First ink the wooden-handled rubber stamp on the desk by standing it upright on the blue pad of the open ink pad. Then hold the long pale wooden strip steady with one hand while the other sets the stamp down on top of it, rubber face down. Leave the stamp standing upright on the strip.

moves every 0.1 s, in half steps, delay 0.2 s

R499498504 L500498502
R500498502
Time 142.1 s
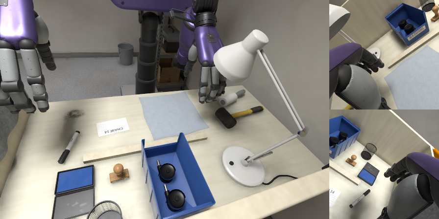C544 R422578351500600500530500404168t526482716i537682718m507683719r478684713l451681680e298522433 L550602404500600500471500596168t526519716i537318718m507317719r478316713l451319680e548624507

Re514504478
hold
Re511500482
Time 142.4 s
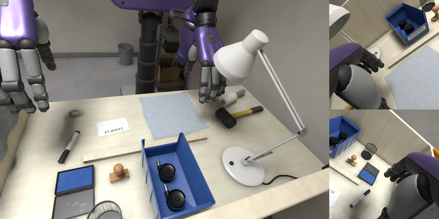C544 R422578351500600500529500404168t526482716i537682718m507683719r478684713l451681680e298522433 L550602404500600500471500596168t526519716i537318718m507317719r478316713l451319680e548624507

Re509494483
hold
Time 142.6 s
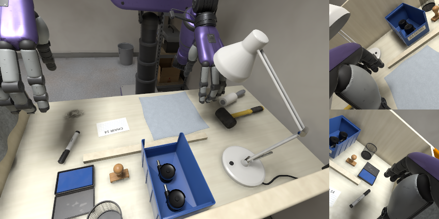C544 R422578351500600500529500404168t526482716i537682718m507683719r478684713l451681680e298520432 L550602404500600500471500596168t526519716i537318718m507317719r478316713l451319680e548624507

Re512496480
hold
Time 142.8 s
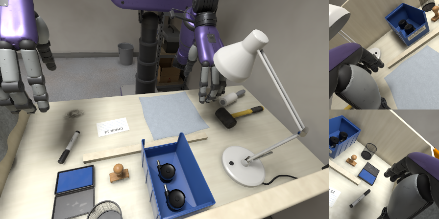C544 R422578351500600500530500404168t526482716i537682718m507683719r478684713l451681680e297518433 L550602404500600500471500596168t526519716i537318718m507317719r478316713l451319680e548624507

Re512496480
hold
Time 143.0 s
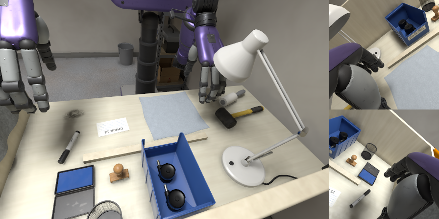C544 R422578351500600501530501404168t526481716i537682718m507683719r478684713l451681680e297517433 L550602404500600500471500596168t526519716i537318718m507317719r478316713l451319680e548624507

Re511498482
Re512492480
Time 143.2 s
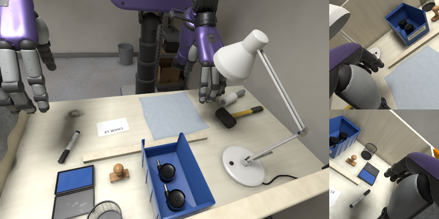C544 R422578351500600500529501404168t526481716i537682718m507683719r478684713l451681680e297515433 L550602404500600500471500596168t526519716i537318718m507317719r478316713l451319680e548624507

hold
Re512498480
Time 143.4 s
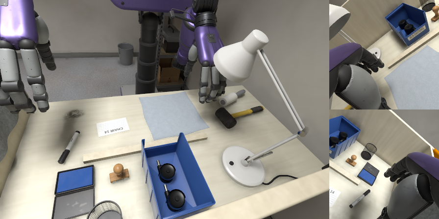C544 R422578351500600500529501404168t526481716i537682718m507683719r478684713l451681680e297514433 L550602404500600500471500596168t526519716i537318718m507317719r478316713l451319680e548624507

hold
Re510488479
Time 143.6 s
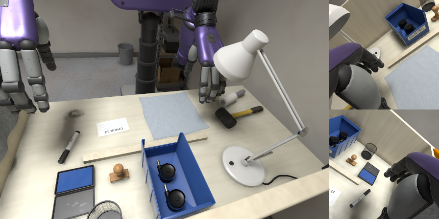C544 R422578351500600500529501404168t526481716i537682718m507683719r478684713l451681680e297513433 L550602404500600500471500596168t526519716i537318718m507317719r478316713l451319680e548624507

hold
Re512488480
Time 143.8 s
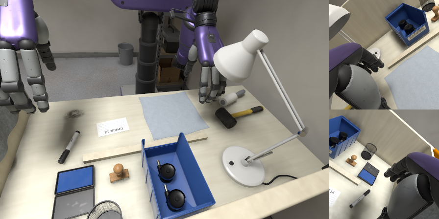C544 R422578351500600500530500404168t526482716i537682718m507683719r478684713l451681680e297511433 L550602404500600500471500596168t526519716i537318718m507317719r478316713l451319680e548624507

hold
Re512490478
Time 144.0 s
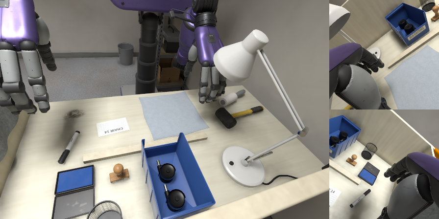C544 R422579351500600500530500404168t526481716i537682718m507683719r478684713l451681680e297510433 L550602404500600500471500596168t526519716i537318718m507317719r478316713l451319680e548625507

hold
Re512492478
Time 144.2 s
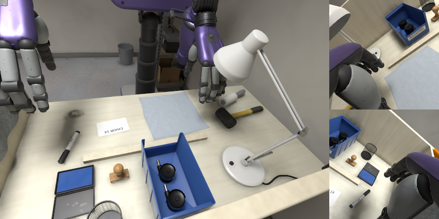C544 R422578351500600500530500404168t526481716i537682718m507683719r478684713l451681680e297509433 L550602404500600500471500596168t526519716i537318718m507317719r478316713l451319680e548624507

hold
Re512486480 Le502498490
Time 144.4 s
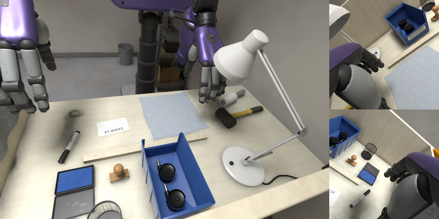C544 R422578351500600500529500404168t526481716i537682718m507683719r478684713l451681680e297508433 L550602404500600500471500596168t526519716i537318718m507317719r478316713l451319680e548624507

hold
Re514486478 Le500498490
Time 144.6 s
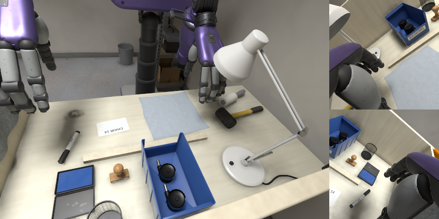C544 R422578351500600500529500404168t526481716i537682718m507683719r478684713l451681680e297507434 L550602404500600500471500596168t526519716i537318718m507317719r478316713l451319680e548624507

hold
Re514486480
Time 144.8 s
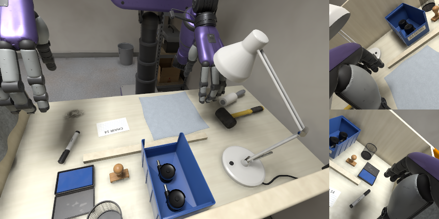C544 R422578351500600500529500404168t526481716i537682718m507683719r478684713l451681680e296505434 L550602404500600500471500596168t526519716i537318718m507317719r478316713l451319680e548624507

hold
Re516484478
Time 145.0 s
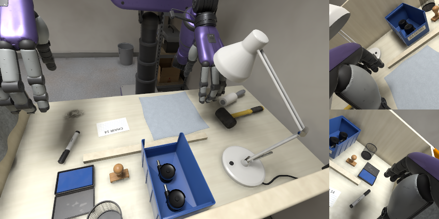C544 R422578351500600500529500404168t526481716i537682718m507683719r478684713l451681680e296504434 L550602404500600500471500596168t526519716i537318718m507317719r478316713l451319680e548624507

hold
Re514478480
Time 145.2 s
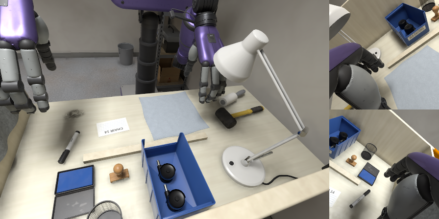C544 R422578351500600500530500404168t526481716i537682718m507683719r478684713l451681680e296503434 L550602404500600500471500596168t526519716i537318718m507317719r478316713l451319680e548624508

hold
Re514478478
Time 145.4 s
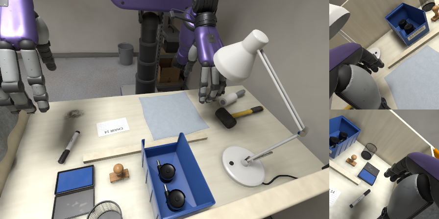C544 R422578351500600500529500404168t526481716i537682718m507683719r478684713l451681680e296501434 L550602404500600500471500596168t526519716i537318718m507317719r478316713l451319680e548624507

Re516474476
hold
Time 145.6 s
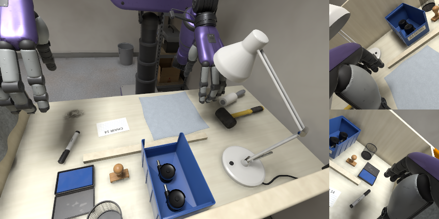C544 R422578351500600500530500404168t526481716i537682718m507683719r478684713l451681680e296501434 L550602404500600500471500596168t526519716i537318718m507317719r478316713l451319680e548624507

hold
Re514480478
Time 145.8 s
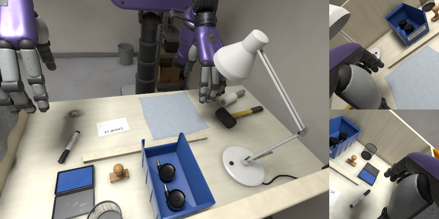C544 R422578351500600500529500404168t526481716i537682718m507683719r478684713l451681680e297499434 L550602404500600500471500596168t526519716i537318718m507317719r478316713l451319680e548624507

hold
hold
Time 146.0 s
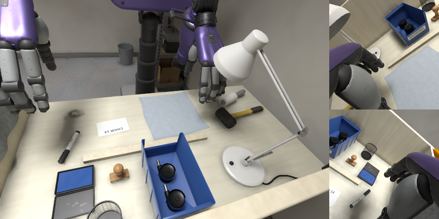C544 R422578351500600500529500404168t526481716i537682718m507683719r478684713l451681680e297499434 L550602404500600500471500596168t526519716i537318718m507317719r478316713l451319680e548624507

hold
hold
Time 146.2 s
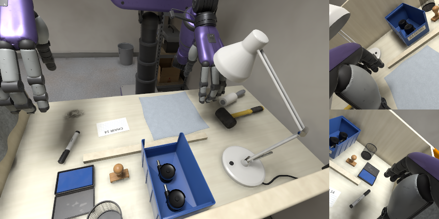C544 R422578351500600500530500404168t526481716i537682718m507683719r478684713l451681680e297498434 L550602404500600500471500596168t526519716i537318718m507317719r478316713l451319680e548624507

R500468514t500503501i500497501m500497500r500497500l500498501 L497510491t500497501i500503501m500503500r500503500l500502501e528502489
R504436527500502502500t500511501i500489501m500488500r500488500l500492504 L497522481t500489501i500511501m500512500r500512500l500508505e557508487
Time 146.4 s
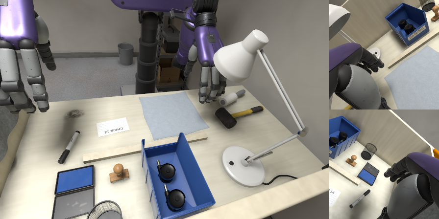C544 R422578351500600500529500404168t526481716i537682718m507683719r478684713l451681680e297498434 L550602404500600500471500596168t526519716i537318718m507317719r478316713l451319680e548624507

R522414528499508506500t500512501i500488501m500488500r500488500 L499534471t500489501i500512501m500512500r500512500e575508486
R541416521502514513500t500513500i500489499m500488500r500488500 L496538465498500502500t500488500i500511499m500512500r500512500l500507504e584506486
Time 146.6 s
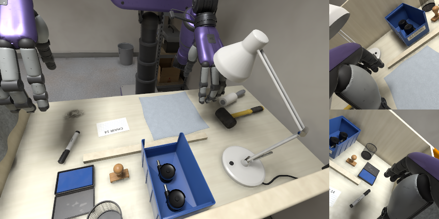C544 R421576352500600500529500404168t526482716i537682719m507682719r478683713l451680680e296498435 L550603403500600500471500596168t526518716i537318719m507318719r478317713l451320680e550624507

R555446501503516519500t500512500i500490500m500488500r500488500l500498501e597414383 L498536463496500501500t500488500i500510500m500512500r500512500l500509504e577504487
R561480486505514521500t500512500i500488500m500488500r500488500e615436370 L497530469t500487500i500512500m500512500r500512500l500510504e565500489
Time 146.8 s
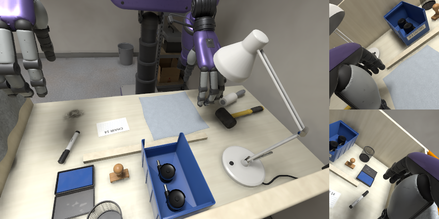C544 R424564355499600499525499403150t526494718i537670720m507671719r478672713l451673684e301490429 L549608399501600501470500596152t527507718i537330720m507329719r478328713l451329685e563626505

R563498478505514519500t500513500i500488500m500488500r500488500l501498501e623458371 L495524471496500501500t500488500i500512500m500512500r500512500e559498490
R564510470501514516500t500512500i500489500m500488500r500488500e626478379 L493524468494500501500t500488500i500511500m500512500r500512500l501507503e561494488
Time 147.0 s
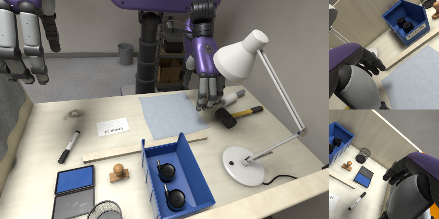C544 R428560355494600499519500402139t526500718i537665719m507665719r478666713l451673684e305486424 L549611396501600500470500595140t527501718i537335719m507335719r478334713l451331686e567626505

R567524465499514516500t500511500i500488500m500488500r500488500l500498501e630486390 L494526466494500501500t500489500i500512500m500512500r500512500l501513502e561494486
R568536459497514516500t500510500i500488500m500488500r500488500l500497502 L490526462492500501500t500490500i500512500m500512500r500512500l500517502e540496491
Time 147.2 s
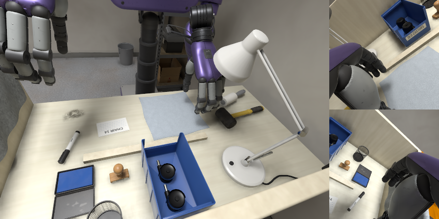C544 R434560352487599501513503401122t526508718i537656719m507657719r478658713l451672685e317481411 L549614392502600499470501595123t527493718i537344719m507343719r478342713l451338689e573626503

R567546451496514513500t500509500i500488500m500488500r500488500l500497502 L486522453488500500500t500490500i500512500m500512500r500512500l500512500
R568554445494516509500t500509500i500488500m500488500r500488500l501493503 L480514448484500497500t500490500i500512500m500512500r500512500l500510500
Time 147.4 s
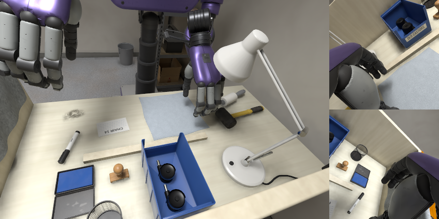C544 R441562348481598503506504400107t526515718i537649720m507649719r478649713l452670685e331478400 L548617388503600498470503595108t527485718i537351720m507351719r478351713l452345691e579625502

R565558442493514505500t500509500i500488500m500488500r500488500l500490504 L479504446482500497500t500490500i500512500m500512500r500512500l500511500
R561562441490512500500t500509500i500495500m500495500r500495500l500492503 L477498443484500497500t500491500i500505500m500510500r500505500l500510500e508490479
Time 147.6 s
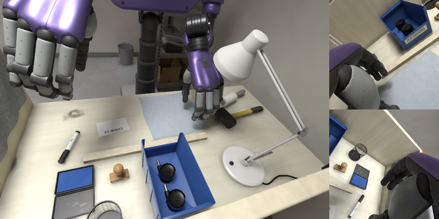C544 R448567342475597504499504400093t526521718i537640720m507641719r478641713l451668686e345477391 L547620383503600495469506595094t527479718i537360719m507359719r478359713l452356691e581625501

R557562441489510494500t500508500i500495500m500495500r500495500l500490502 L478496441490500498500t500491500i500505500m500505500r500505500l500503500e530478452
R552562442488510488500t500500499m500498500l500485501 L480498440496500499500t500499500m500501500r500504500l500502500e526470442
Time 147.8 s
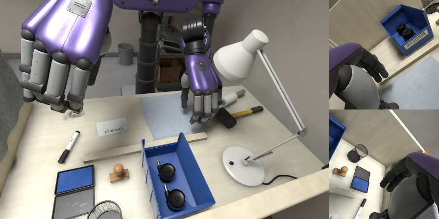C544 R456574336472596506492504400079t526527718i537632720m507633719r478633713l452663689e358478384 L545621376505599490469512594079t527472718i537368720m507367719r478367713l452363691e580624500

R551564442487510484500t500498500i500499500m500499500r500499500l500484501 L484504436502502500500t500501500i500501500m500501500r500501500l499500500e521466435
R548564443485508479500t500502500i500499500m500499500r500499500l500496500 L486508437506502503500t500499500i500501500r500501500l500502500e528460430
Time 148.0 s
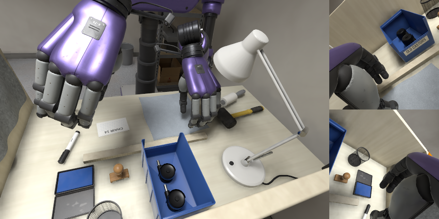C544 R462581329473596505487502401071t526533718i537630720m507630719r478631713l452656691e368481379 L543620369507599487469515594070t527467718i537370720m507372719r478369713l452368691e582622495

R548564443486506473500t500503501l500494500 L492508438505502505500t500489498i500505499m500503499e519460436
R545562449487508471500t500504500l500490499 L495508444505502505500t500496500i500502500m500501500e522460443
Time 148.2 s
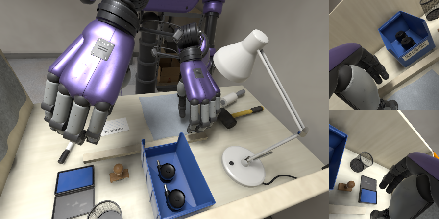C544 R469588322477597504482500402071t526531717i536628720m507629719r478629713l452644691e373486377 L541621362508599489470513594069t527467718i536372720m507372719r478372713l452368691e584618488

R537558462488510474500t500505499i500497499m500498499 L495510459503502505500t500495500i500503500m500501500e530466454
R527548474489508480500t500502500i500501500m500499500l500495500 L496510473499502504500t500503501i500498501m500499501e520480475
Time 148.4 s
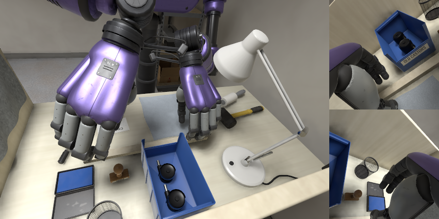C544 R475596315485599502479499402068t526534718i536627720m507628719r478628713l452642692e376491375 L540623355507599493470509595064t527463717i536374719m507374719r478372713l452369691e585613480

R512522488i500501500 L500506490m500499500
Li500498500
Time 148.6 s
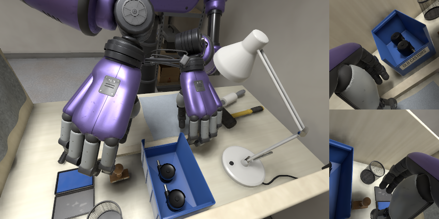C544 R480603310494600500475498403064t527536717i536626719m507627719r478628713l452633691e377497374 L540624350506600496470506595060t527461717i536375719m507374719r478372713l452369691e588609474

R497494504m500501500r500501500 L499496504
R497498504496500497500
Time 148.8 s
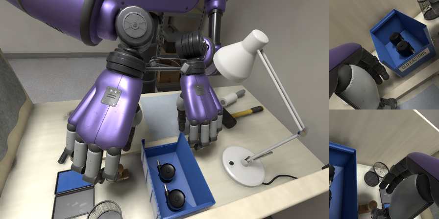C544 R482607308497600498473497404064t526537718i537627719m507627719r478628713l452632691e378500374 L540626348505600496471505595062t527462718i536374720m507374719r478372713l452369691e589608474

R498502502
hold
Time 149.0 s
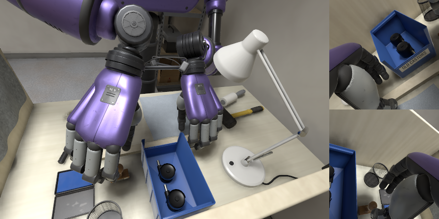C544 R482606309498600497474496404064t526536718i537627719m507627719r478628713l452632691e377500374 L540625349505600495471506595063t526463718i536373720m507373719r478372713l452369691e589609474

hold
hold
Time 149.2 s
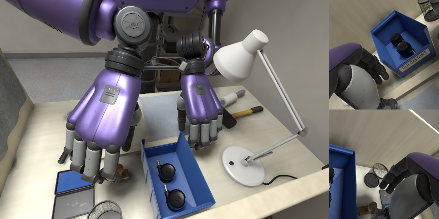C544 R482606308499600496473496404065t526536718i537627719m507628719r478629713l452632691e376500374 L540625349505600495471507595063t526463718i536373720m507373719r478372713l452369691e589609475

R499496504 L498496502
R499494504 L497496504
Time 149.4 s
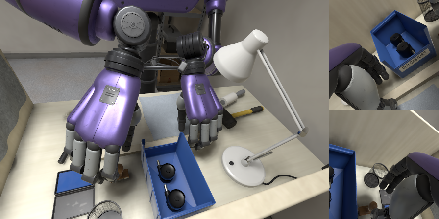C544 R482606308499600496473496404065t526536718i537627719m507628719r478629713l452632691e376500374 L540625349505600494471507595063t526463718i536373720m507373719r478372713l452369691e589609475

L499496504
hold
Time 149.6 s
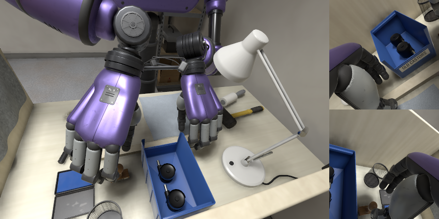C544 R482606308499600496473496404065t526536718i537627719m507628719r478629713l452632691e376500374 L539625349505600495471507595063t526463718i536373720m507373719r478372713l452369691e589609475

R499500504
hold
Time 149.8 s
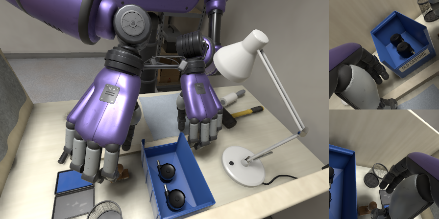C544 R482606309499600496473496404065t526536718i537627719m507628719r478629713l452632691e376500374 L539625349505600494471507595063t526463718i536373720m507373719r478372713l452369691e589609475

R499510504502502502500t500505500i500495500m500495500r500495500l500495500
R501528504503506505500
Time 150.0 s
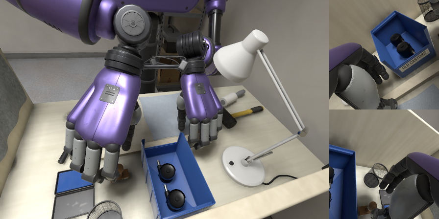C544 R482606309499600496473496404065t526536718i537627719m507628719r478629713l452632691e376500374 L539625349505600494471507595063t526463718i536373720m507373719r478372713l452369691e589609475

R501546504503508505500t500505500i500495500m500495500r500495500l500495500
R499554504502506502500t500504500i500496500m500495500r500495500l500495500
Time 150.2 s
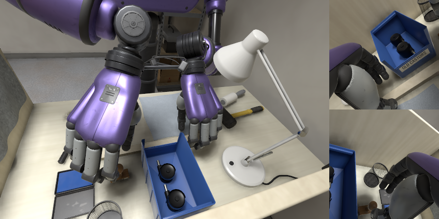C544 R482606309498600496473496404062t527538718i536626719m507627719r478628713l452631691e377500374 L539625349505600494471507595063t526463718i536373720m507373719r478372713l452369691e589609475

R497548504i500499500m500499500
R497538504t500509498i500495499m500498499
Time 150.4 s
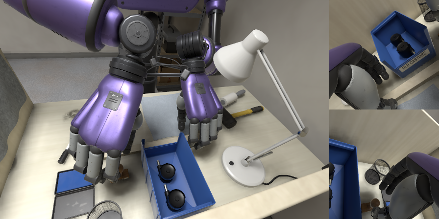C544 R482612309496600499470497405055t527541718i536622719m507623719r478624713l452627691e380503373 L540625349505600494471507595063t526463718i536373720m507373719r478372713l452369691e589609475

R500524502498500500500t500502499i500499500m500499500
R498516502t500506499i500497500m500498500
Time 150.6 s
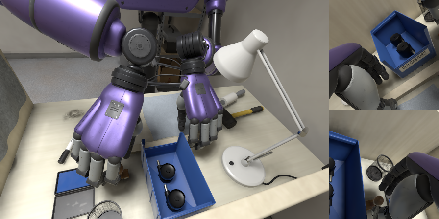C544 R482618309496600499469498405050t527544718i536620719m507620719r478620713l452624691e382506373 L539625349505600494471507595063t526463718i536373720m507373719r478372713l452369691e589609475

R498508502t500498501i500501501m500501501
Rt500503500i500498500m500499500
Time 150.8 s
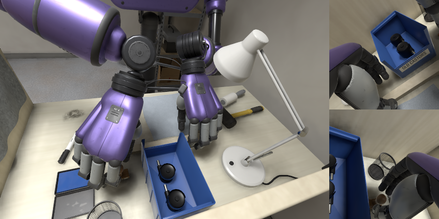C544 R482622309496600499469497405045t527548717i536618719m507620719r478620713l452623691e382508372 L539625349505600494471507595063t526463718i536373720m507373719r478372713l452369691e589609475

Rt499496501i500501500m499500500
Rm500499500
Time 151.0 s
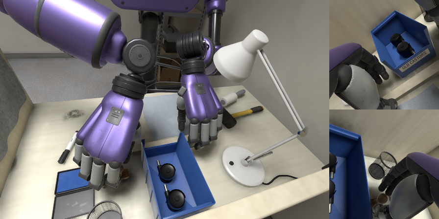C544 R482623309496600499469497405043t527549717i536618719m507619719r478620713l452623691e382508372 L539625349505600494471507595063t526463718i536373720m507373719r478372713l452369691e589609475

hold
Rt500504500i500495500m500495500r500495500l500495500
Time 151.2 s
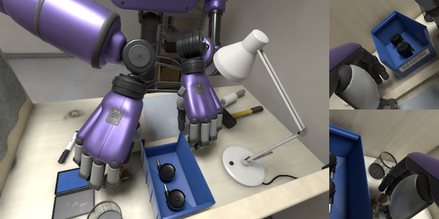C544 R482623309496600498469497405043t527549717i536617719m507619719r478620713l452623691e382508373 L539625349505600495471507595063t526463718i536373720m507373719r478372713l452369691e589609475

R500496502i500495500
Rt500505500i500495500m500495500r500495500l500495500
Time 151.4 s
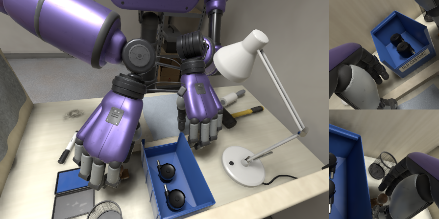C544 R482623309496600498469497405047t526546718i536619719m507619719r478620713l452623691e382508373 L539625349505600495471507595063t526463718i536373720m507373719r478372713l452369691e589609475

Rt500504500i500495500m500495500r500495500l500494500
Rt500504500i500495500m500495500r500495500l500494500
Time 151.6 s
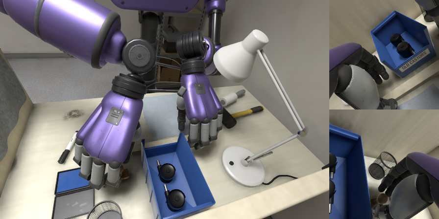C544 R482622309496600498469497405039t526549718i536614719m507615719r478616713l452619691e382508373 L539625349505600495471507595063t526463718i536373720m507373719r478372713l452369691e589609475

Rt500504500i500495500m500495500r500495500l500494500
Rt500504500i500495500m500495500r500495500l500494500
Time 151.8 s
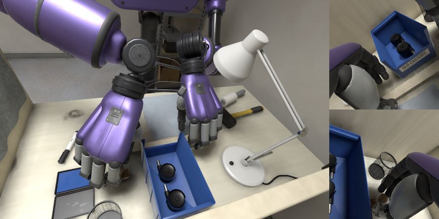C544 R482622309496600498469497405034t526552718i536612719m507612719r478613713l451616691e382508373 L539625349505600495471507595063t526463718i536373720m507373719r478372713l452369691e589609475

Rt500504500i500495500m500495500r500495500l500494500
Rt499500500i500495500m500495500r500495500l501494500
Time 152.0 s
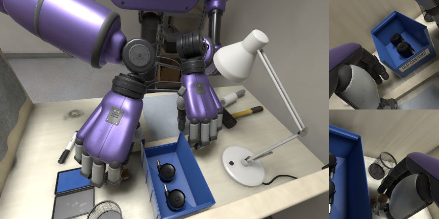C544 R482622309496600498469497405028t527554718i536608719m507609719r478610713l451612691e382508373 L539625349505600495471507595063t526463718i536373720m507373719r478372713l452369691e589609475

Rt500502499i500499499m500500499r500495500
Rt500508498i500497499m500499499r500496500
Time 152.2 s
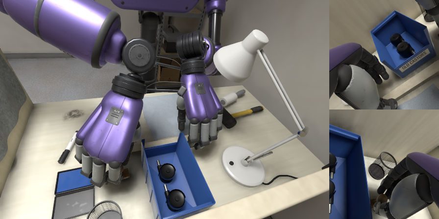C544 R482622309496600498469497405024t527555718i536606720m507606720r478606713l451607691e382508373 L539625349505600495471507595063t526463718i536373720m507373719r478372713l452369691e589609475

Rt501514496i500496498m500499499
Rt501514497i500494498m500497499
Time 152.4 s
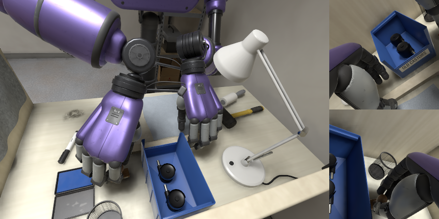C544 R482622309496600498469497405024t526554718i536605720m507605719r478603713l452605691e382508373 L539625349505600495471507595063t526463718i536373720m507373719r478372713l452369691e589609475

Ri500492498m500496499
hold
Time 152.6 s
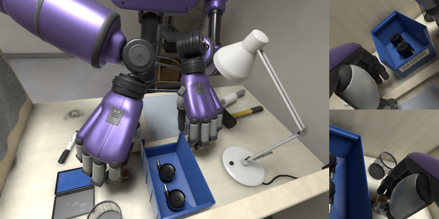C544 R482622309496600498469497405022t527557717i537605719m507606719r478601713l452604691e382508373 L539625349505600495471507595063t526463718i536373720m507373719r478372713l452369691e589609475

hold
Rm501496498
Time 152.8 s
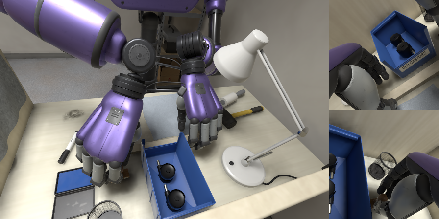C544 R482622309496600498469497405021t527558717i537606719m507606719r478601713l452604691e382508372 L539625349505600495471507595063t526463718i536373720m507373719r478372713l452369691e589609475

hold
hold
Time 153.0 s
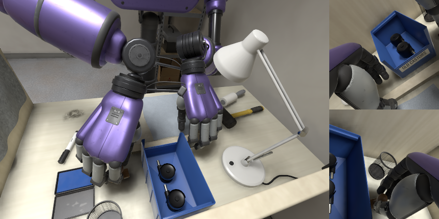C544 R482622309496600498469497405021t527558717i537605720m506606719r478601713l452604691e382508372 L539625349505600495471507595063t526463718i536373720m507373719r478372713l452369691e589609475

hold
hold
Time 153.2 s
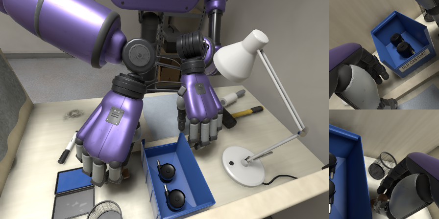C544 R482622309496600498469497405021t527558717i537605720m507606719r478601713l452604691e382508372 L539625349505600495471507595063t526463718i536373720m507373719r478372713l452369691e589609475

hold
hold
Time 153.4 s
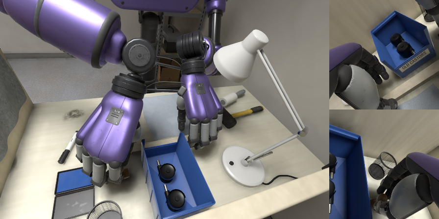C544 R482622309496600498469497405021t527558717i537605720m507606719r478601713l452604691e382508373 L539625349505600495471507595063t526463718i536373720m507373719r478372713l452369691e589609475

R486480502500502500500
R468462499500504500500
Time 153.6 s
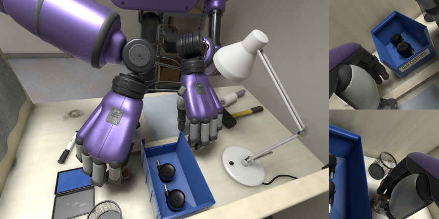C544 R482622309496600498469497405021t527558717i537605720m507606719r478601713l452604691e382508373 L539625349505600495471507595063t526463718i536373720m507373719r478372713l452369691e589609475

R450456496500508500500
R436466493502510500500
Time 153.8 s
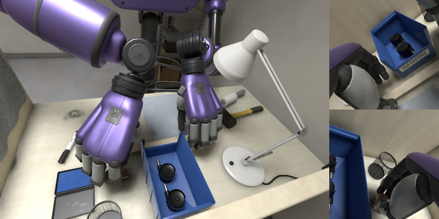C544 R481621309495600498468497405021t527558717i537605720m507606719r478601713l452604691e381507373 L540625349505600495471507595063t526463718i536373720m507373719r478372713l452369691e589609475

R431478488502512500500e472494507
R425486485502514500500e472498507
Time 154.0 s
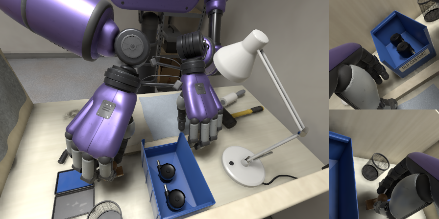C544 R475616309496600498465497406021t527558717i537605720m507606719r478601713l452604691e377505374 L539625349505600495471507595063t526463718i536373720m507373719r478372713l452369691e589609475

R425490487502512500500e474502508
R424498493502510502500
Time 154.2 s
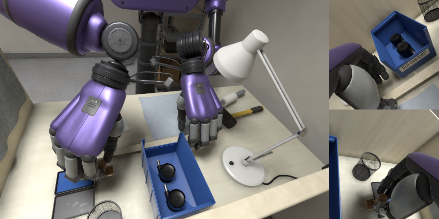C544 R468614307496600498461497408021t527558717i537605720m507606719r478601713l452604691e371503375 L539625349505600495471507595063t526463718i536373720m507373719r478372713l452369691e589609475

R434498493500508502500
R445506499500506502500
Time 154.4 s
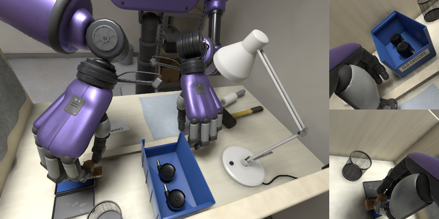C544 R460613306496600500457498410021t527558717i537605720m507606719r478601713l452604691e365503377 L539625349505600495471506595063t526463718i536373720m507373719r478372713l452369691e589609475

R470504499
hold
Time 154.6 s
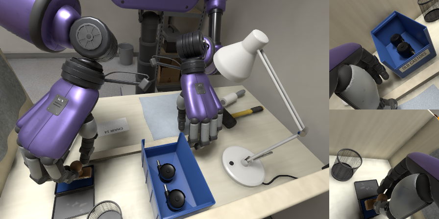C544 R452613305496600500454498411021t527558717i537605720m507606719r478601713l452604691e360502379 L539625349505600495471507595064t526463718i536373720m507373719r478372713l452369691e589608475

L500496502
hold
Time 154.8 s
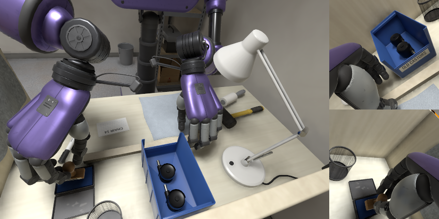C544 R448614304497600499453498412021t527558717i537605720m507606719r478601713l452604691e357503380 L539625349505600495471507595064t526463718i536373720m507373719r478372713l452369691e589609475

R500500502502500502500
R500506502
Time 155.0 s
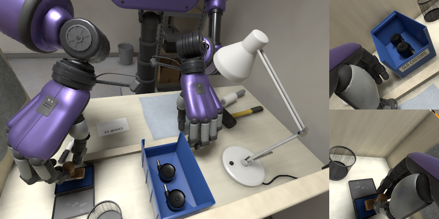C544 R448614304496600499453497412021t527558717i537605720m507606719r478601713l452604691e357503380 L540625349505600494471507595064t526463718i536373720m507373719r478372713l452369691e589609475

R500510502
R500514502
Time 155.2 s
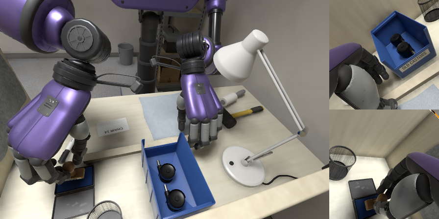C544 R448614304495600500453497412021t527558717i537605720m507606719r478601713l452604691e358503380 L539625349505600495471507595064t526463718i536373720m507373719r478372713l452369691e589609475

R500516502498500500500
R501514504t502512497
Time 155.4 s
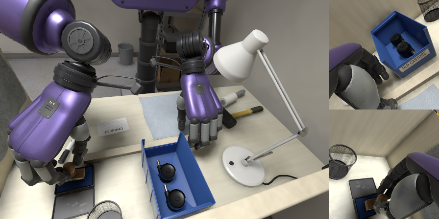C544 R448616304495600500453498412021t527558717i537605720m507606719r478601713l452604691e358504380 L539625349505600495471507595064t526463718i536373720m507373719r478372713l452369691e589609475

R501510504
R500504502
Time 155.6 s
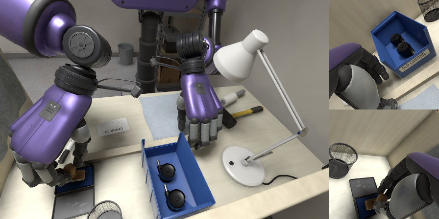C544 R448617304495600500453497412021t527558717i537605720m507606719r478601713l452604691e358504380 L539625349505600494471507595064t526463718i536373720m507373719r478372713l452369691e589609475

R498502502
R498504502
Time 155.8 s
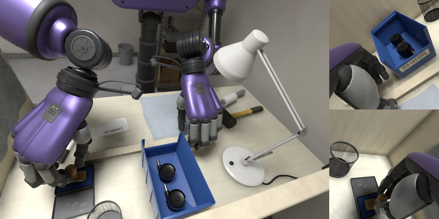C544 R448619304495600499453497412021t527558717i537605720m507606719r478601713l452604691e359505379 L539625349505600495471507595064t526463718i536373720m507373719r478372713l452369691e589609475

hold
hold
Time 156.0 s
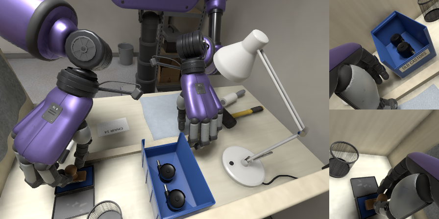C544 R448619304495600499453497412021t527558717i537605720m507606719r478601713l452604691e359505379 L539625349505600494471507595064t526463718i536373720m507373719r478372713l452369691e589609475

R500502502t501506499i499496499m500498500 L499512506t500495500i500505500m500505500r500505500l500504500
R500500502t501500500i500499500m500499500 L497526508
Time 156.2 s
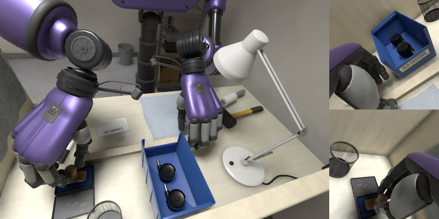C544 R448619304495600499453497412021t527558717i537605720m507606719r478601713l452604691e359505379 L539625349505600494471507595064t526463718i536373720m507373719r478372713l452369691e589609475

Rt500499500i500502500m500502500r500502500l500502500 L497532508t500495500i500505500m500505500r500505500l500504500
Rt500498500i500503500m500503500r500503500l500503500 L499528504t500496500i500505500m500505500r500505500l500504500
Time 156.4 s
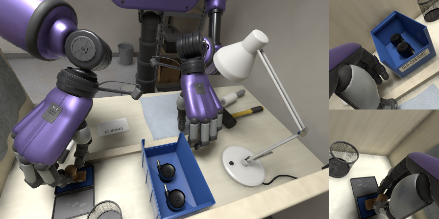C544 R448619304495600499453497412022t527557718i537605720m507606719r478601713l452604691e359505379 L539627349505600495471506595058t527460718i536376720m507376719r478375713l452371691e589610477

Rt500497500i500504500m500504500r500505500l500505500 L500520502t500496500i500505500r500505500l500504500
Rt500492500i500508500m500508500r500512500l500512500 L500512502500502500500t499496500i500506500m500505500r500505500l500504500
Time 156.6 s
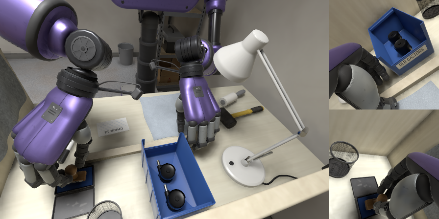C544 R448619304495600499453497412024t527556718i537606720m507606719r478601713l452605691e359505379 L539630350505600495471506595054t527458718i536378720m507378719r478377713l452373691e589610478

Rt500490500i500511500m500510500r500513500l501513500 Lt499496500i500506500m500505500r500505500l500505500
Rr500512500l500512500 Lt500496500i500506500m500505500r500505500l500505500
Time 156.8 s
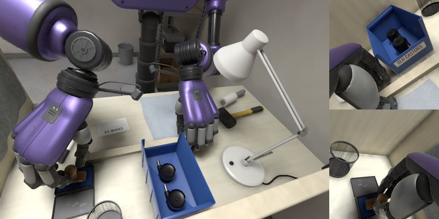C544 R448619304495600499453497412028t527555718i537609720m507609719r478604713l452607691e359505379 L539633350505600495471506595048t527455718i536382720m507382719r478381713l452376691e589611479

Lt500495500i500506500m500505500r500505500l500505500
Lt500495500i500506500m500505500r500505500l500505500
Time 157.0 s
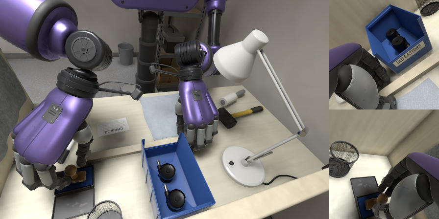C544 R448619304495600499453497412041t527548718i537615720m507615719r478614713l453617691e359505379 L539633350505600495472506596042t526453718i536386720m507385719r478384713l452379691e590611479

Lt500495500i500506500m500505500r500505500l500505500
Lt500495500i500506500m500505500r500505500l500505500
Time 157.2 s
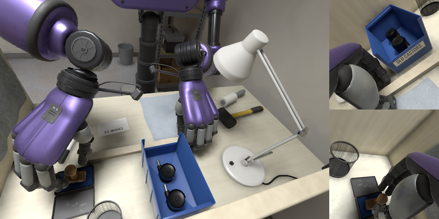C544 R448619304495600499453497412047t527545718i537619720m507619719r478619713l452623691e359505379 L539633350505600495471506596036t526451718i536390720m507388719r478388713l452382691e590611479

Lt500499500i500502500m500505500r500505500l500506500
Lm500505500r500505500l500506500
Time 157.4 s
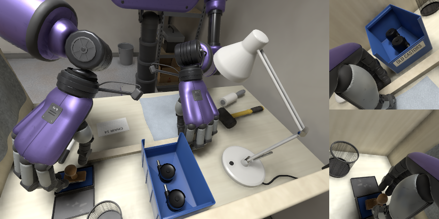C544 R448619304495600499453497412048t527545718i537619720m507619719r478620713l452623691e359505379 L539633350505600495471506596030t526448718i536393720m507391719r478391713l452385691e590611479

Lt500497499i500503499m499500500r500507500l500508500
Lt501491498i500506498m500500499
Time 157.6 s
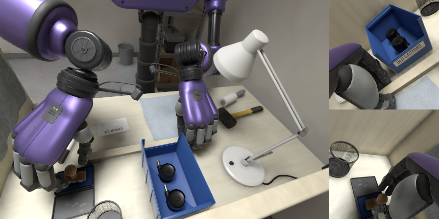C544 R448619304495600499453497412048t527545718i537619720m507619719r478620713l452623691e359505379 L539633350505600495471506596028t526448718i536395720m507394719r478394713l452389691e590611479

Lt501486497i500508498m500502499
Lt501484496i500509497r500502499
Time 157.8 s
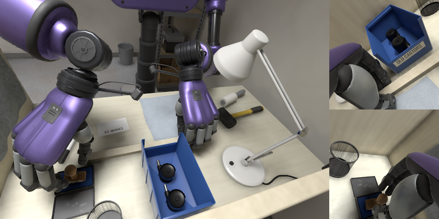C544 R448619304495600499453497412048t527545718i537619720m507619719r478620713l452623691e359505379 L539633350505600495471506596027t526448718i536395720m507395720r478398713l452394691e590611479

Rt500506500i500494500m500495500r500496500l500496500 Lm500503499
Rt500507500r500495500l500495500 Lt501484496l500501500
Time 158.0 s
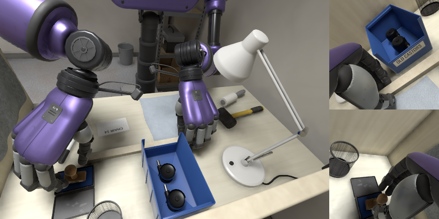C544 R448619304495600499453497412048t527545718i537619720m507619719r478620713l452623691e359505379 L539633350505600495472506596026t526447718i537396720m507395719r478400713l452397691e590611479

R499496504i500493500m500495500r500495500l500495500 Li499509498
Rt500505500i500493500m500495500r500495500l500495500
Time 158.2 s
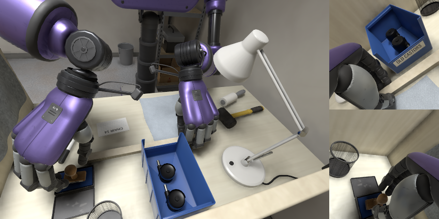C544 R448619304495600499453497412045t527546718i537618720m507618719r478619713l452622691e359505379 L539633350505600495472506596025t526447718i537396720m507395719r478400713l452397691e590611479

Rt499504500i500493500m500495500r500495500l500495500
Rt499504500i500493500m500495500r500495500l500495500
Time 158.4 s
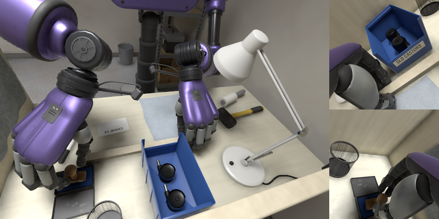C544 R448619304495600499453497412036t527551718i537613720m507614719r478615713l452618691e359505379 L539633350505600495472506596025t526447718i537396720m507395719r478400713l452398691e590611479

Rt500504500i500493500m500495500r500495500l500494500
R500498502t500500499i500498500m500495500r500495500l500494500
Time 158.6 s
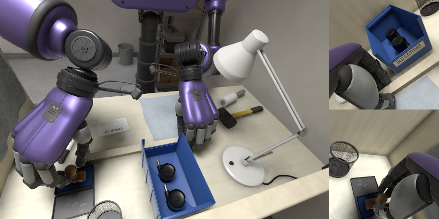C544 R448619304495600499453497412029t527554718i537608720m507610719r478612713l452615691e359505379 L539633350505600495472506596025t526447718i537396720m507395719r478400713l452398691e590611479

Ri499499499m500494500r500495500l500494500
Rt500503500i499496499m500499500r500493500l500492500
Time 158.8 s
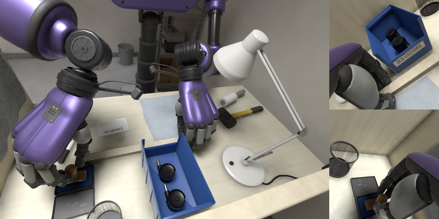C544 R448619304495600499453497412024t526555718i537605720m507607720r478608713l452612691e359505379 L539633350505600495472506596025t526447718i537396720m507395719r478400713l452398691e590611479

Rt501509498i500493498m500500499r500493500
R501494504t501513497i500492498
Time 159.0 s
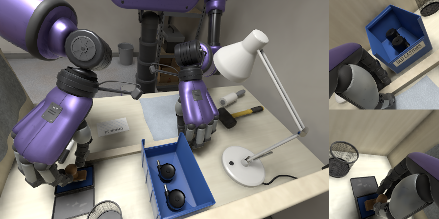C544 R448619304495600499453497412024t526554717i537605720m507604720r478605713l452607691e359505379 L539633350505600495472507596025t526447718i537396720m507395719r478400713l452398691e590611479

R514480515m500498499 L500504502
R528466529 L500506502
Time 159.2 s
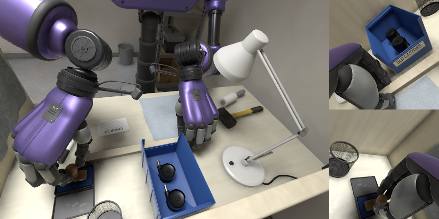C544 R448619304495600499453497412023t526555718i537604720m507605720r478600713l452602691e359505379 L539633350505600495472507596025t526447718i537396720m507395719r478400713l452398691e590611479

R543466548t502511498i499491498m500497499
R550478561502498500500i499492498
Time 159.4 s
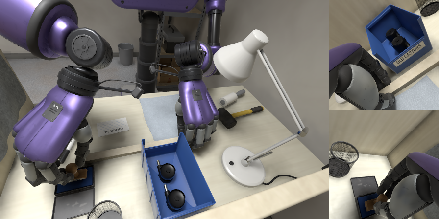C544 R450616306496600499453497412022t526556717i537604720m507605719r478598713l452601691e359504379 L539633350505600495472506596025t526447718i536396720m507395719r478400713l452398691e590611479

R549492567t502512497i499491497
R547496569502498502500t502513497i499490497
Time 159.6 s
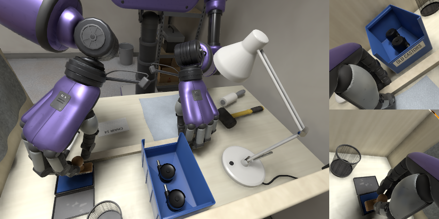C544 R455613312496600498453497412022t526556718i537604720m507605719r478598713l452601691e362503378 L539633350505600495472507596025t526447718i536396720m507395719r478400713l452398691e590611479

R544502564502496502500t502514496m500497498
R538506553
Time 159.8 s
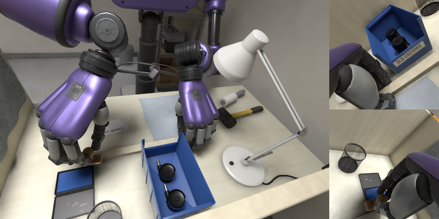C544 R461612319496600498454496411021t526557718i537604720m507605719r478598713l452601691e366503377 L539633350505600495472506596025t526447718i536396720m507395719r478400713l452398691e590611479

R519506532
hold
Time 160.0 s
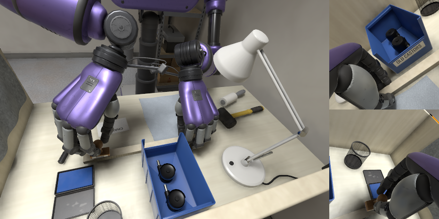C544 R464612324496600497455495411021t526557718i537604720m507605719r478598713l452601691e368503376 L539633350505600495472506596025t526447718i536396720m507395719r478400713l452398691e590611479

hold
hold
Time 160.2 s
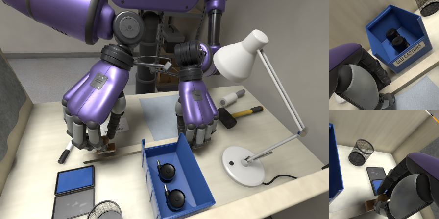C544 R467613328495600497455495411021t526557717i537604721m507605719r478598713l452601691e370504375 L539633350505600495472506596025t526447718i536396720m507395719r478400713l452398691e590611479

R500504500502498498500
R500512498
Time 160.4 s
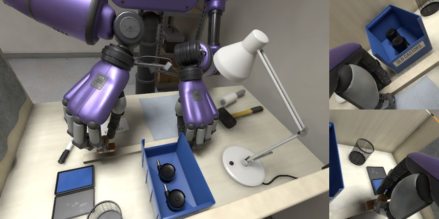C544 R467613328495600498455496411021t526557717i537604721m507605719r478598713l452601691e370504376 L539633350505600495472506596025t526447718i536396720m507395719r478400713l452398691e590611479

R498516498e517512495
R500516498e521510493
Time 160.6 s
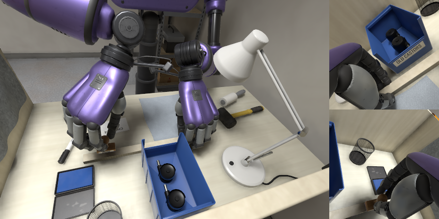C544 R467614328495600499456497410021t526557717i537604721m507605719r478598713l452601691e370504376 L539633350505600495472507596025t526447718i536396720m507395719r478400713l452398691e590611479

R500512500
R500510502
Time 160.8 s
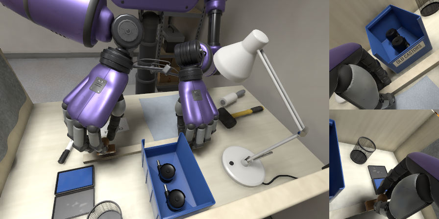C544 R467615328496600499456498410021t526557717i537604721m507605719r478598713l452601691e370504376 L539633350505600495472507596025t526447718i536396720m507395719r478400713l452398691e590611479

R500508502
R500506502
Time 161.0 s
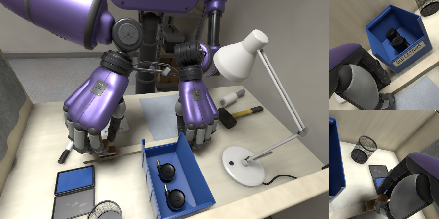C544 R467617327495600499456497410021t526557717i537604721m507605719r478598713l452601691e370505375 L539633350505600495472506596025t526447718i536396720m507395719r478400713l452398691e590612478

hold
hold
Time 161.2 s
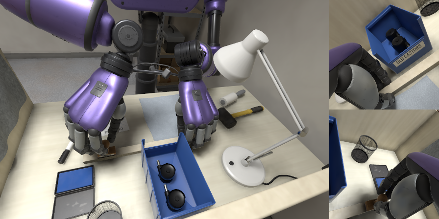C544 R467618327496600499456497410021t526557717i537604721m507605719r478598713l452601691e371505375 L539633350505600495472507596025t526447718i536396720m507395719r478400713l452398691e590612478

Rt501507498i500494498m500499499
R500500502t500501500i500500501m500500501
Rt500499500i500502500m500502500r500502500l500502500
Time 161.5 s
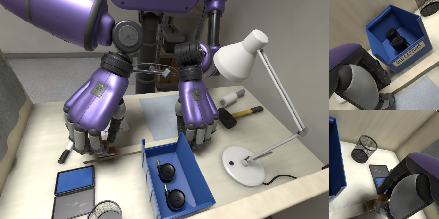C544 R467618327496600499456497410021t526557717i537604721m507605719r478598713l452601691e371505375 L539633350505600495472507596025t526447718i536396720m507395719r478400713l452398691e590612478

R500496502t500497500i500503500m500503500r500503500l500503500
R499472504t500496499i500504499m500504499r500505500l500505500
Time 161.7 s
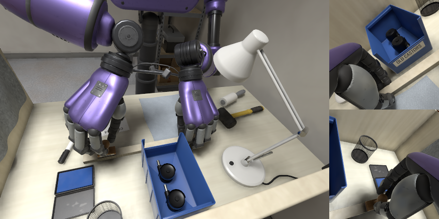C544 R467618327496600499456497410023t526556718i537605721m506606719r478598713l452601691e371505375 L539633350505600495472507596025t526447718i536396720m507395719r478400713l452398691e590612478

R502442502t500493500i500511499m500508500r500512500l500511500
R504418503t501486500i500516499m500515500r500522500l499521500
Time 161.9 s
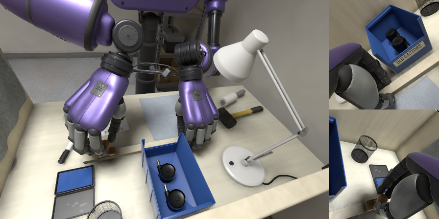C544 R467617327496600499456497410027t526554717i537607721m506608719r478600713l452604691e371505375 L539633350505600495472506596025t526447718i536396720m507395719r478400713l452398691e590612478

R505412505t501480500i500518499m501518500r500527500l501519500
R506410503t501478500i500521499m501518500l500525500
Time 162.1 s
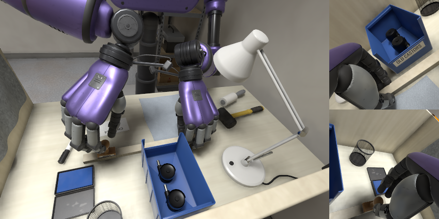C544 R467610327496600499456497410038t525550717i537614720m506613719r478609713l452611691e369502376 L539633350505600495472506596025t526447718i536396720m507395719r478400713l452398691e590612478

R505412505t500487500i500514500m500514501r500515500l500518499
R505418505
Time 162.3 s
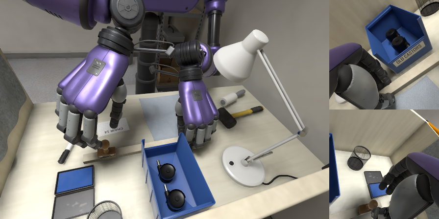C544 R468600328496600498456497410064t526536717i537626719m507626718r478628713l452626692e368498376 L539633350505600495472506596025t526447718i536396720m507395719r478400713l452398691e590612478

R504432503t500499500
R502460502m500501500l500501500
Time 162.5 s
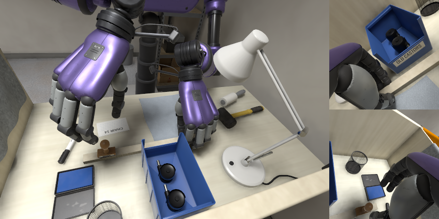C544 R468590328496600498456497410083t526527717i537637719m507635719r478636713l452640691e368493377 L539633350505600495472506596025t526447718i536396720m507395719r478400713l452398691e590612478

hold
R500500502
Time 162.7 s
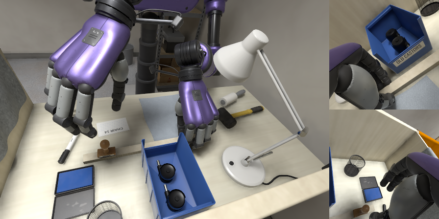C544 R469583328496600499456497410084t526526717i537637719m507637719r478638713l452642691e367489378 L539633350505600495472506596025t526447718i536396720m507395719r478400713l452398691e590612478

hold
Lm500503499r500501500
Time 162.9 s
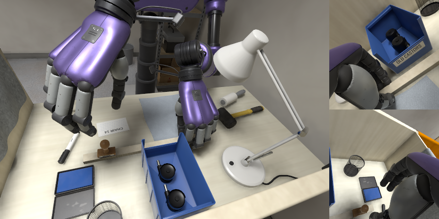C544 R469583328496600499456497410085t526526717i537637719m507637719r478638713l452642691e368489378 L539633350505600495472507596025t526447718i536396720m507395719r478400713l452398691e590612478

L502504502t501493498i500500499m500496500r500494500l499492501
L502502502t500510500i500484500m500487500r499477502l500485501
L500500502t500521500i500477500m500476501r499468501l497471500
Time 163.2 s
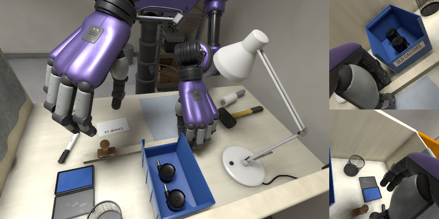C544 R469583328496600499456497410085t526526717i537637719m507637719r478638713l452642691e368489378 L539633350505600495472506596025t526447718i536396720m507395719r478400713l452397691e590612478

L499494504t500524500i500481499m500478500r501479499l499477499
L500480512498498500500t500520500i500487499r501489499l501485499
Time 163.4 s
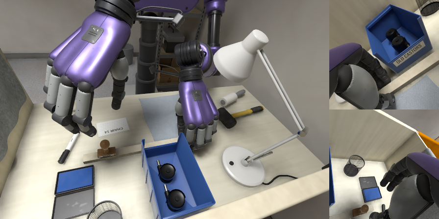C544 R469583328496600499456497410085t526526717i537637719m507637719r478638713l452642691e368489378 L539633350505600495471506596047t526454717i537381720m507381719r477377714l451380692e590612478

L498464522496498499500l502493499
L493458539494496499500t500501500r500498500
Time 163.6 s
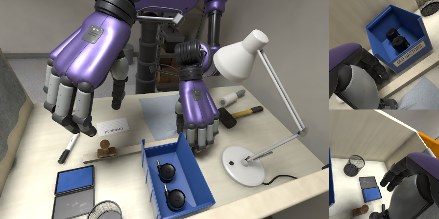C544 R469583328496600499456497410085t526526717i537637719m507637719r478638713l452642691e368489378 L539632350505600495471506596070t526467717i537373719m507370719r478369713l451368692e590612478

L488462557494496499500t500496500e504506515
L482468560498500498500e501502506
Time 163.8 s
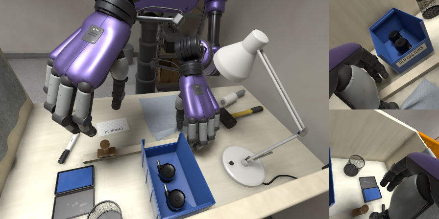C544 R469583328496600499456497410085t526526717i537637719m507637719r478638713l452642691e368489378 L539628353505600492470509595079t526473717i537368719m507368719r478367713l452364691e590612479

L478470555508502499500e491494490
L478472547513504498500e483490479
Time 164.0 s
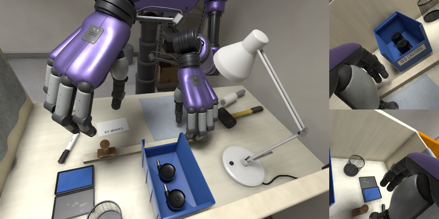C544 R469583328496600499456497410085t526526717i537637719m507637719r478638713l452642691e368488378 L538624359505599489469512594076t526470717i537368719m507368719r478367713l452363691e590614482

L482472535511504498500
L490482521
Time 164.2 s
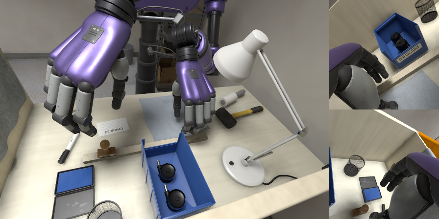C544 R469583328496600499456497410085t526526717i537637719m507637719r478638713l452642691e368488378 L535621365505599491470510595075t526469717i537368719m507368719r478367713l452363691e590615483

hold
hold
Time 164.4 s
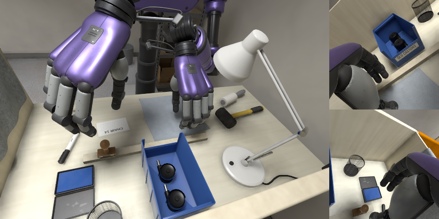C544 R469583328496600499456497410085t526526717i537637719m507637719r478638713l452642691e368488378 L533618369505600492471509595075t526469717i537368719m507368719r478367713l452363691e588614482

hold
hold
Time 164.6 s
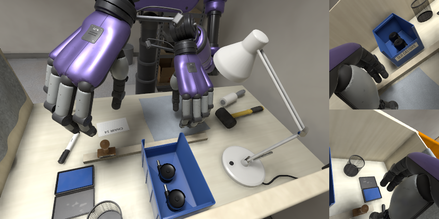C544 R469583328496600499456497410085t526526717i537637719m507637719r478638713l452642691e368488378 L533618369506600494471507595075t526469717i537368719m507368719r478367713l452363691e588614481

L499496504
hold
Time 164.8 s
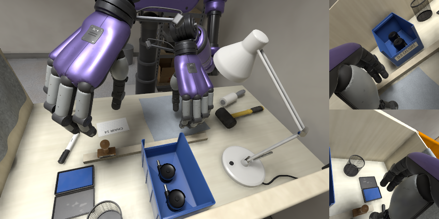C544 R469583328496600499456497410085t526526717i537637719m507637719r478638713l452642691e368488378 L533618369505600494471507595075t526469717i537368719m507368719r478367713l452363691e588614481

hold
hold
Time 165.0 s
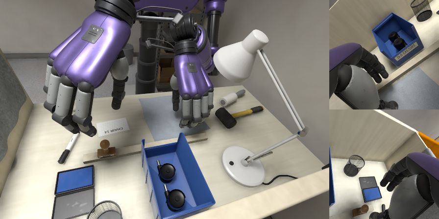C544 R469583328496600499456497410085t526526717i537637719m507637719r478638713l452642691e368488378 L533618369505600494471507595075t526469717i537368719m507368719r478367713l452363691e588614481

hold
hold
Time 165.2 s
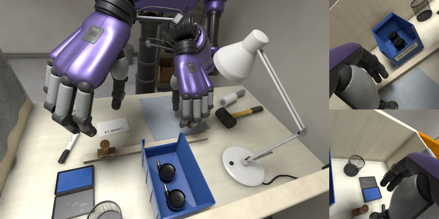C544 R469583328496600499456497410085t526526717i537637719m507637719r478638713l452642691e368488378 L533618369505600494471507595075t526469717i537368719m507368719r478367713l452363691e588614481

hold
hold
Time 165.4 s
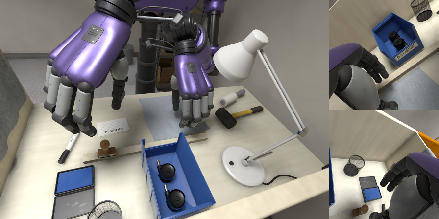C544 R469583328496600499456497410085t526526717i537637719m507637719r478638713l452642691e368488378 L533618369505600494471507595075t526469717i537368719m507368719r478367713l452363691e588614481

hold
hold
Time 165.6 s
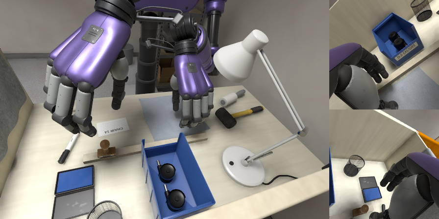C544 R469583328496600499456497410085t526526717i537637719m507637719r478638713l452642691e368488378 L533618369505600494471507595075t526469717i537368719m507368719r478367713l452363691e588614481

done
